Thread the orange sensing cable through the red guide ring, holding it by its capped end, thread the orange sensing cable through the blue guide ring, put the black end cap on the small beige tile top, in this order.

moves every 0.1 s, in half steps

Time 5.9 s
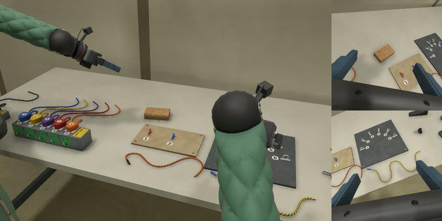C529 R550607401538566565586500450110e520645265 L446611532574557537552488415110e289532498

R498498497 L498496497
R498494497 L498492497
R499484498e500490504 L499482498e510490513
R499470498e500476504 L499470498e509478516
R498458497e499464503 L496460498e510464513
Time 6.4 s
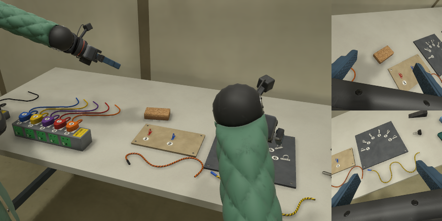C529 R550603401538566565586500450110e520642265 L446607532574557537552488415110e289529498

R496450498e502458503 L496450498e510454506
R498442497e503452505 L498442497e513446499
R498450497e503458505 L499448498e512452505
R499458498e500464504 L499456498e511460512
R499458498e500464504 L499458498e510462513
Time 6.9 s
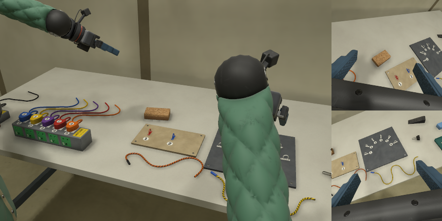C529 R550590401538566565586500450110e521630266 L446594532574557537552488415110e289516496

R499456498e499462503 L497458499e510464513
R498458497e499462503 L496456498e510464513
R498458497e499462503 L498456497e508462514
R498460497e499464503 L498458497e509464516
R498456497e500462504 L498456497e510462513
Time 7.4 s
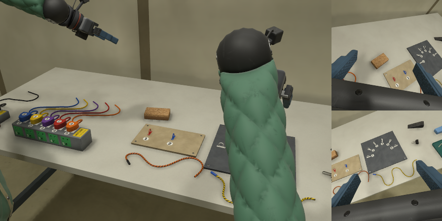C529 R550579401538566565586500450110e521619266 L446583532574557537552488415110e289505496

R499456498e500462504 L498456497e511462515
R499456498e499462503 L498456497e509462516
R498462497e498466501 L499462498e508470521
R498470497e497472499 L499470498e508480526
L498484497e508492521
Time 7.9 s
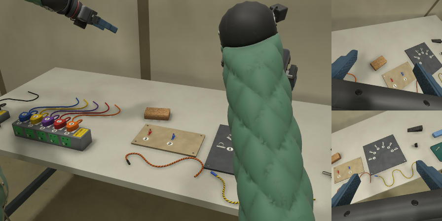C529 R550569401538566565586500450110e520608265 L446574532574557537552488415110e289495498

Le510498513
R498496497
hold
hold
hold
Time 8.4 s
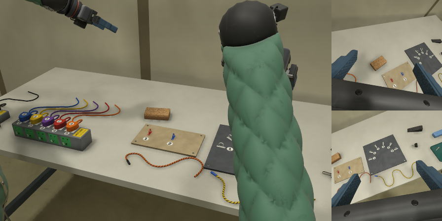C529 R550570401538566565586500450110e520608265 L446574532574557537552488415110e289495498

Le503518521
Le493540536
L497496499e490552543
Le491558544
Le493562543
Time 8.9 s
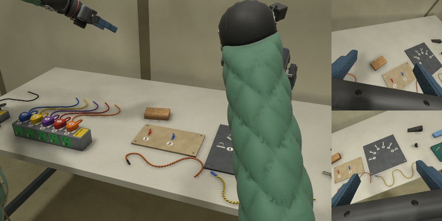C529 R550569401538566565586500450110e520608265 L446574533574557537552488415110e285505504

Le493564543
Le494564542
Le497566543
Le499568542
Le502566540
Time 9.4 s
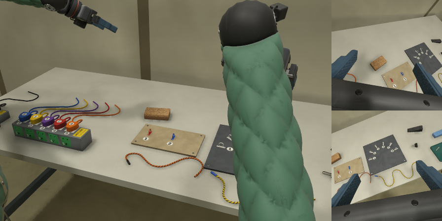C529 R550570401538566565586500450110e520608265 L446574532574557537552488415110e280522513

Le504568539
Le506566538
Le510566538
Le511564535
Le513564534
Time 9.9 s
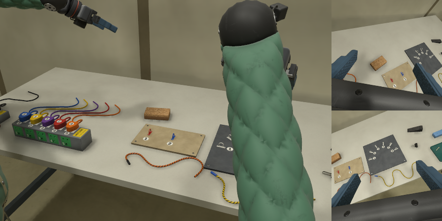C529 R550570401538566565586500450110e520608265 L446574532574557537552488415110e279540520

Le512556530
Le513536523
hold
hold
hold
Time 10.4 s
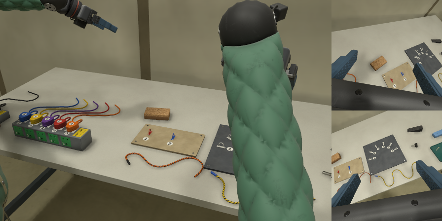C529 R550569401538566565586500450110e520608265 L446574532574557537552488415110e280548523

L518498508506500490460
L543500519510500478460
L574502513515506466460e551558556
L594502495516516456460e569582564
L603502462515528454460e574582564
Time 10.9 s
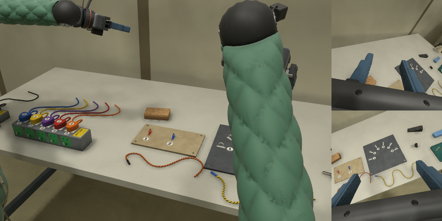C529 R550570401538566565586500450110e520608265 L464575534589529535541484410043e289559532

L598504430516540459477e577576557
L581512405513546467500e572568549
L566520390511550475500e571556542
L551532383512552484500e565540537
R496498498e502506508 L537544384511552491500e564532530
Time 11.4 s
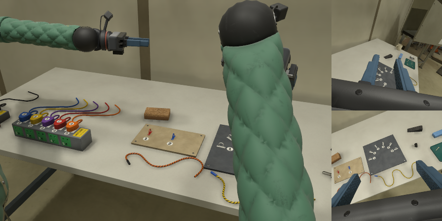C529 R550570401538566565586500450110e520608265 L484582507600505494494490401030e306575544

R497498499 L524554382511552498500e560522528
L513556391514548504500
L501554409512540505500
L496544433508530507500
L493538448507524508500
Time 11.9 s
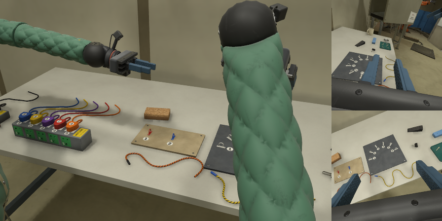C529 R550570401538566565586500450110e520608265 L487596484591511459459498409030e318576549

L493538448508522507500
L493536456508520507500
L492534466508516509500
L490530471507514508500
R498496497 L488532468508516507500e531494510
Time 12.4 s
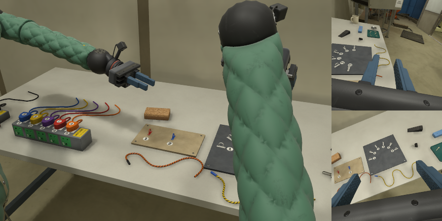C529 R550570401538566565586500450110e520608265 L485606474582520446445501417030e325570551

L489532469508514507500e533502509
L489532472508514509500e528506509
L484546468511518512500e531510510
L477566460516524516500
L472576459521526520500
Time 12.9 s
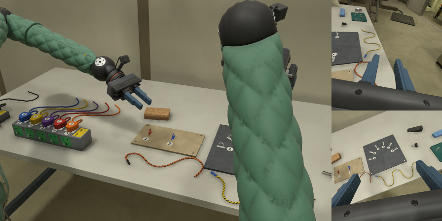C529 R550570401538566565586500450110e520608265 L481621465568535435430503428030e332571553

L464594461527528526500
L456606468533530529500
L445614485544532537500
L437614506556530542500
L439606530561522539500
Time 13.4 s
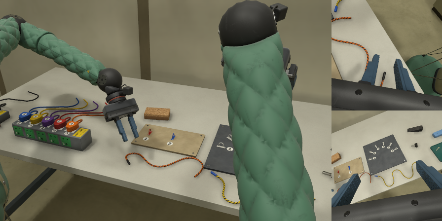C529 R550570401538566565586500450110e520608265 L467651462532577445413501451030e343579556

L448596546558516533500
L469576534537510520500
L488558511517504509500
L496530500
L498508497
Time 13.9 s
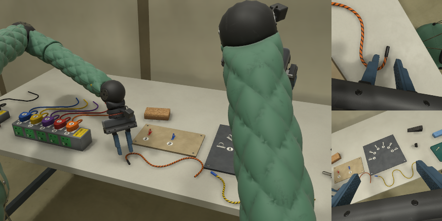C529 R550570401538566565586500450110e520608265 L462668468519591462410500456030e349587556

hold
hold
hold
hold
L498494497
hold
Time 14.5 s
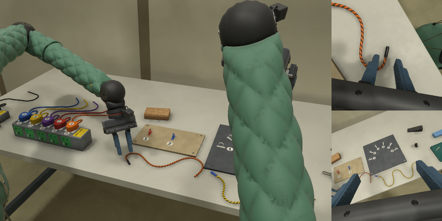C529 R550570401538566565586500450110e520608265 L462668468519591462410500456030e350587556

hold
hold
L499506498500500500492
L501514497
L502516496
L503514498
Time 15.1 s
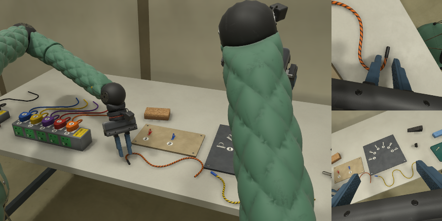C529 R550570401538566565586500450110e520608265 L462670467519591462410500456022e351588556

L501510497
L501508497
L499504498
L498502497
L498500497
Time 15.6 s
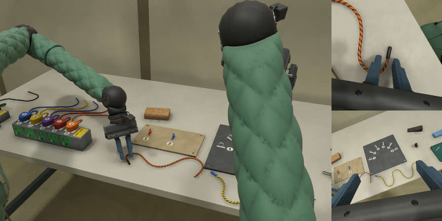C529 R550570401538566565586500450110e520608265 L462673467519591462410500456022e351589556

L499500498
L499500498
L498500497
L496500498
L497500499
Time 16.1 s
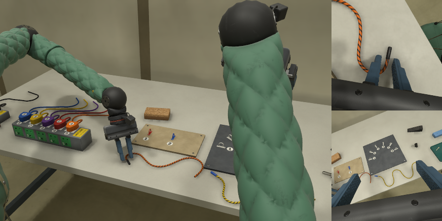C529 R550570401538566565586500450110e520608265 L462674467519591462410500456022e352590556

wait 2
L498498497
L498500497
L499502498
hold
L499502498
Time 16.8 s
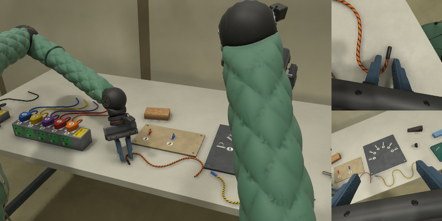C529 R550569401538566565586500450110e520608265 L462674467519591462410500456022e352590556

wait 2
R498498497500500500460 L501504497500500500478
R498496497500500500460
R499496498500500500460
R499498498500500500460
R498498497500500500480 L499504498
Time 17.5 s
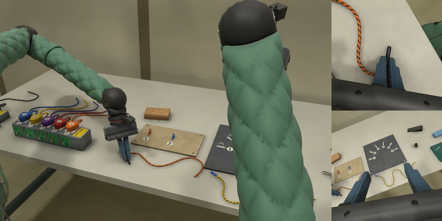C529 R550570401538567565586500450055e520608265 L462674467519591462410500456005e352590556

hold
R493498508 L499494498
R484500528502502503500 L499476498
R469504555501504509500 L497454499500498500500
R457506578500506512500 L497440502502496499500
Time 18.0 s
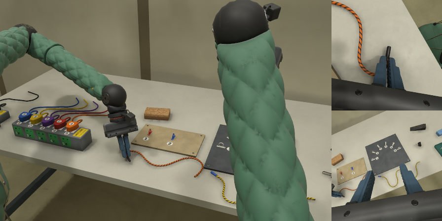C529 R546571408536568564586503448050e522608272 L462670467519591462411500455005e350588556

R451510591502508515500 L496430505502494499500
R446516595501510518500 L494424506500490500500
R444518599499512522500 L493418508500486500500
R446520598500514523500 L493420516501480502500
R446526598500514528500 L491422524501472502500
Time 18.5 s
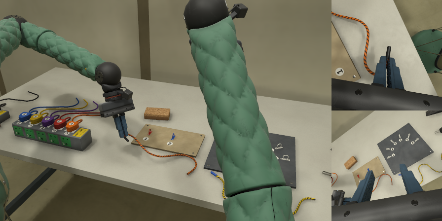C529 R533576436530574561578518440050e526607300 L461650471523591466417500445005e343579556

R446530595499516531500 L490426536502464499500
R445534596497520532500 L489434545502458499500e450462489
R444538592497522532500 L490444554500452500500e448468486
R446542591497522534500 L491454565500446500500
R444550592494524538500e467534611 L492464574501440497500
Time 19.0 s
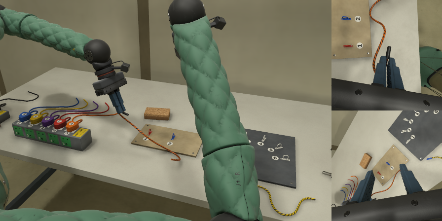C529 R518587463516583554556538426050e523611330 L459633485535591479447500415005e327566552

R447554584491526537500e461538605 L494482577500442496500
R447560581491528537500 L498504580500446496500
R450566577490530538500 L503522574500454496500
R451574575488532539500 L507534568500466496500
R454580568487532537500e468516560 L508546558501480497500
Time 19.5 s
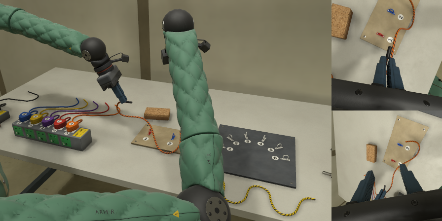C529 R504605486497590544517544412050e512622355 L459636506544590496491500400005e318559548

R454586561486530536500e470514552 L510556550501492497500
R460588551487530533500 L514562533501506497500
R461596545486528531500e462532547 L517568518500520500500
R467600540485524527500e475516533 L521570504500526500500
R472604532485522522500 L523570496500526500500
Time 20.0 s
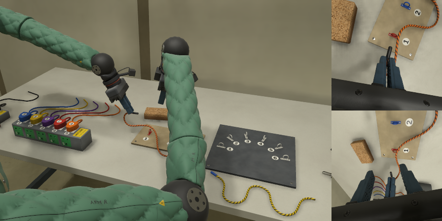C529 R493632501479592534480530407050e504628365 L464655515545589492482500402005e324563551

R475606521489518518500 L525564488502524499500
R478606515493512511500 L525556483502518499500
R484590509497506506500 L521544484500512500500
R490554503 L516526488
R495532499 L513514490
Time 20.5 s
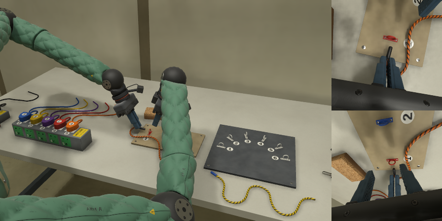C529 R489658506472591530468521407050e497639367 L470670512543589485468500405005e334572554

R495522499 L509508492
R497514499 L504504495
hold
hold
hold
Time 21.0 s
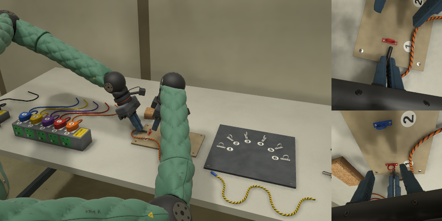C529 R488662506472591530468521407050e496641366 L472671512543589485468500405005e336574554

hold
L500496496
R498492497
hold
hold
R495510499500502500466 L507492500
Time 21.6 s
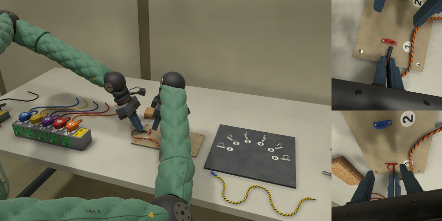C529 R488661506472591530468521407050e497640366 L472671511543589485468500405005e336574554

R491524501 L514488501
R492526502500504500500 L515490498
R492522502500506500500 L513494495
R491518501 L510496494
R491516501500504500500 L509496492
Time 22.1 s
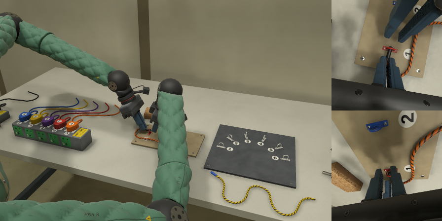C529 R486668507473591531465521409016e495644366 L476670511543589485468500405005e339577555

R491512501e484512512 L509496492
R491508501502502499500 L510496494
R494504501502502499500 L507496496
R496502500500502500500 L505496497
R495500499 L502496496
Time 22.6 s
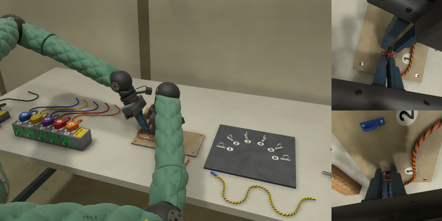C529 R485671508474591532463521410016e493646366 L478670511543589485468500405005e341579555

L502496496
R497498499
hold
hold
hold
R498496497500502500484
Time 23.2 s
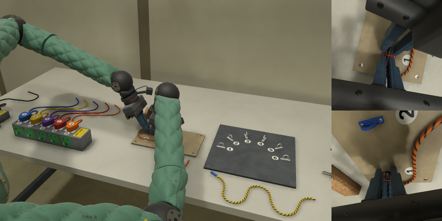C529 R484671508474591532463521410016e492646366 L479670510543589485468500405005e342579556

hold
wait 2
R499496498
hold
hold
L499496498500498500529
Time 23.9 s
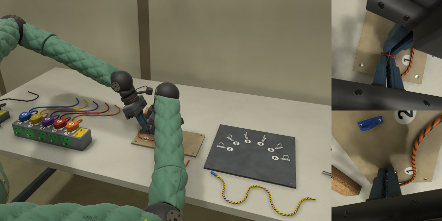C529 R484671508474591532462521410006e492646366 L479670510543589485468500405005e342579556

hold
hold
hold
R507496496 L506496494502502499500
R520494491 L517496490502504499500
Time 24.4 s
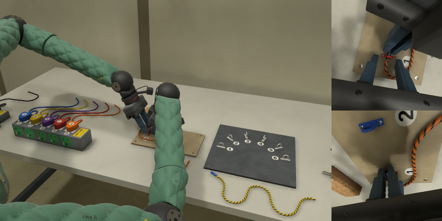C529 R486671507475591531462521410006e493646366 L480670510543589486468500405034e342579556

R531492487 L529498486500506500500
R537492484 L535498485500508500500
R535492485 L534496483500508500500
R529492486 L529496483500506500500
R519494489 L521496488
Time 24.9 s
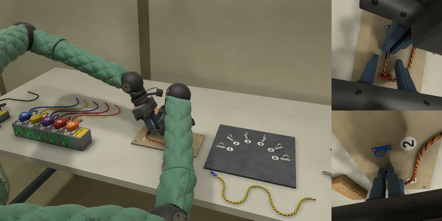C529 R495671504474591532462521410006e496645363 L489670506542589483462500408034e351586556

hold
hold
hold
hold
R501496497
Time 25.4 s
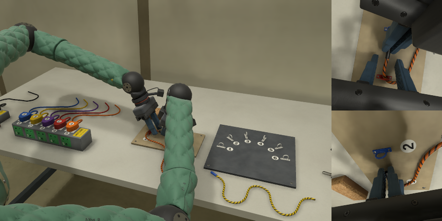C529 R495670504475591532462521410006e496644363 L489670506542589483462500408034e352587557

hold
R501496497
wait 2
L500498496500500500466
hold
L499496498
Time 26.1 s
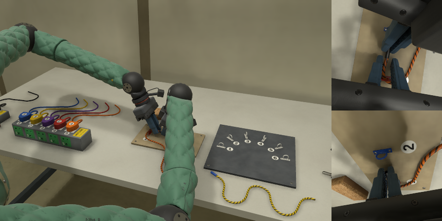C529 R495670504474591532462521410006e496644363 L490670506542589483462500407007e352587557

hold
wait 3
R499496498500500500527
hold
hold
hold
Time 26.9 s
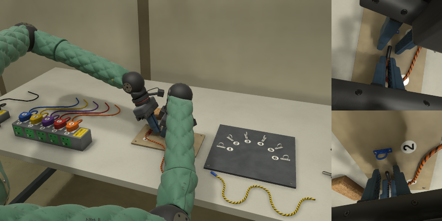C529 R496670504474591532462521410033e496644363 L489670506542589483462500408006e352587557

hold
hold
R506496494502498499500 L500498496
R522496490502496499500 L506498494500498500500
R537496484500496500500 L511500491500496500500
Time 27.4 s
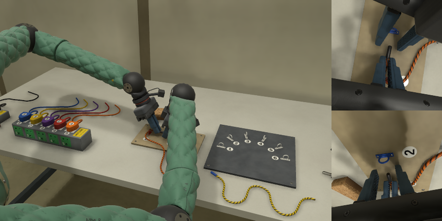C529 R499670503474591532464521409033e497644362 L490670506542589483463500407006e352587557

R546498480500494500500 L513500490500494500500
R548498479500494500500 L514500492500492500500
R541496483500494500500 L512500493502494499500
R530494488 L508500493502496499500
hold
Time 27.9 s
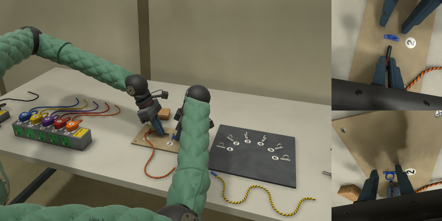C529 R510670499472591530468521408033e500641359 L494671504543589486467500405006e356590557

hold
hold
hold
hold
hold
R498498497
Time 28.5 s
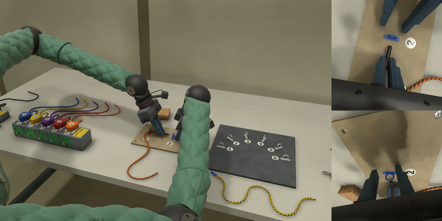C529 R510670499473591530468521408033e500641359 L494671504543589486467500405006e356590557

hold
hold
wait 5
R497496499500498500483 L500496496
R494500501500500500500 L506496494
R489502502 L513496495500502500500e523510500
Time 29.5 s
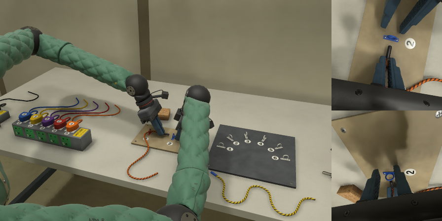C529 R509671499472591530468521408017e500641360 L494671504543589486467500405006e356591557

R491502501500502500500 L513496495
R494500501 L513496495
L516496491
L521496488
R498496497 L524496486
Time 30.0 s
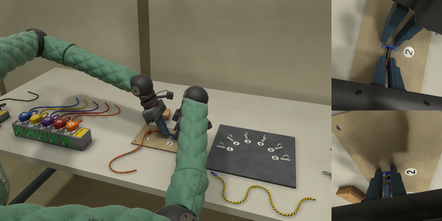C529 R508672500473591530467521408016e500641360 L499671503543589485467500406006e361593557

L522496490
L512496493
hold
L499496498
hold
R499496498500500500484
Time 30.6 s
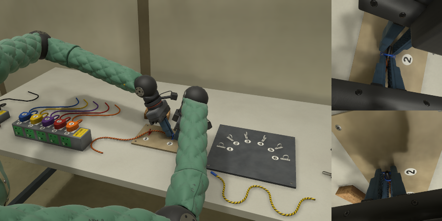C529 R508672500473591530467521408016e500641360 L502671501543589485467500406006e364595556

hold
hold
hold
hold
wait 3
L498496497500502500527
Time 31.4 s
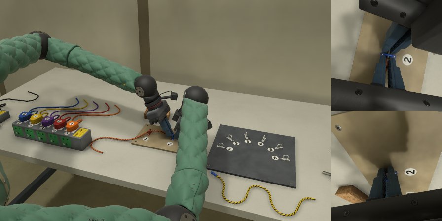C529 R508672500473591530467520408006e500641360 L502671502543589485467500406006e364595556

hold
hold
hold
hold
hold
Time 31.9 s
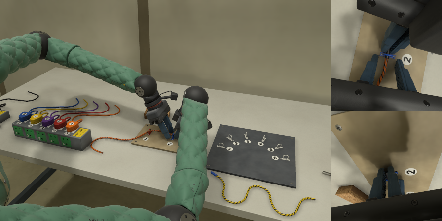C529 R508672500473591530467521408006e500641360 L502671501543589485466500406033e364595556

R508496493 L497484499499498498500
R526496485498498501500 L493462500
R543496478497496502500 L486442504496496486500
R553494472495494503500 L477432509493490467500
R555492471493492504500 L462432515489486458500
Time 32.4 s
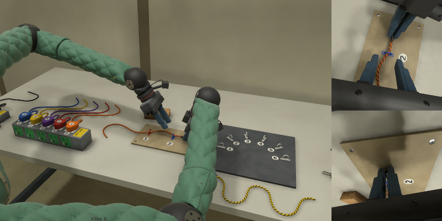C529 R518671495470592526470517406006e502638359 L498659503558580484472501404033e354588557

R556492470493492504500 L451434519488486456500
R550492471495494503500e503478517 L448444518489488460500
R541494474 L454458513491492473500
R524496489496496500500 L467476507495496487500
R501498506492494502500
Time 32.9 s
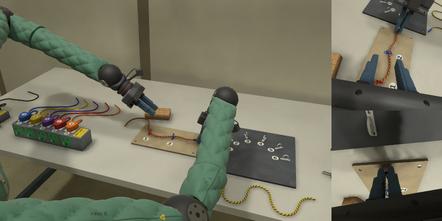C529 R529670490466592520475511404006e504633359 L487648507577562484480500402033e332570553

R485502513493492504500
R483506510493492504500 L499498498
R489502504494494501500
R491498501
R494498497498498501500
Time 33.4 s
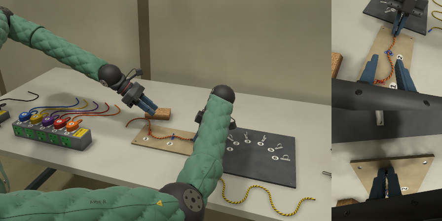C529 R526672492463592513479506402006e502630366 L487648508577562484480500402033e332570553

R496498498
hold
L497498499
hold
hold
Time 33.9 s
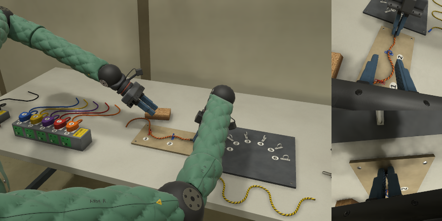C529 R526672493462592512480505402006e502630367 L487648508577562484480500402033e332570553

R498492497500500500540 L498496497501500497532
R498490497500500500540
R499486498502500499540 L498498497500500500500
R499482498502500499531
R500466493500500500500
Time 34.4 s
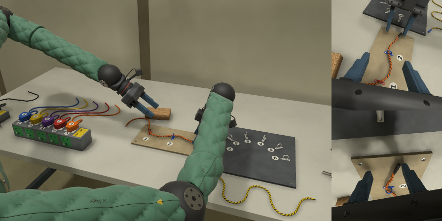C529 R526669492463592513480506402065e503629366 L487648508577561484480500402065e332570553

R503448485502502499500
R501430469515506494500
R495424452530512488500e526536413
R491430436540516486500 L499496494
R484440433542516485500
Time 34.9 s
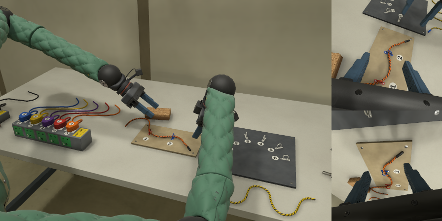C529 R525652481474589537472530409065e509635346 L487648507577561484480500402065e332570553

R481456439532512488500
R483472454520506495500
R489488476 L498500501
hold
R499498498
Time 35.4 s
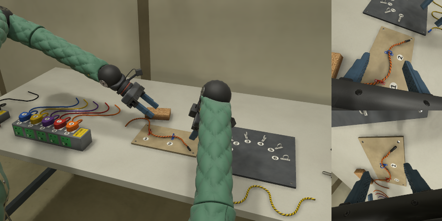C529 R522647474479585549470542414065e510643330 L487648508577561484480500402065e332570553

hold
hold
R498496497
R498496497 L496496498
R499496498500502500500 L495496496
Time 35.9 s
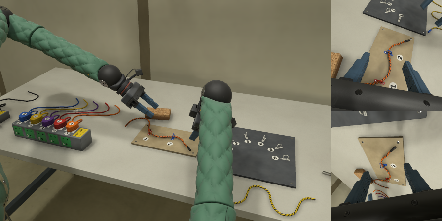C529 R523647473479585549470542414065e510643330 L487648508577561484480500402065e332570553

hold
hold
R498498497
hold
hold
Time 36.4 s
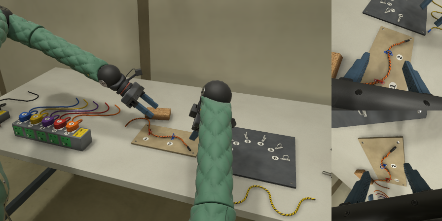C529 R523647473480585549469542415065e510643330 L487648508577561484480500402065e332570553

hold
hold
hold
hold
hold
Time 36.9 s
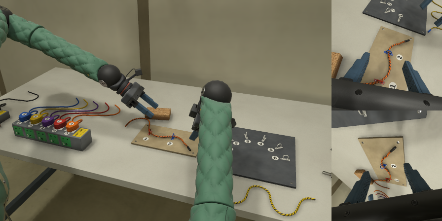C529 R523647473480585549469542415065e510643330 L487648508577561484480500402065e332570553

done
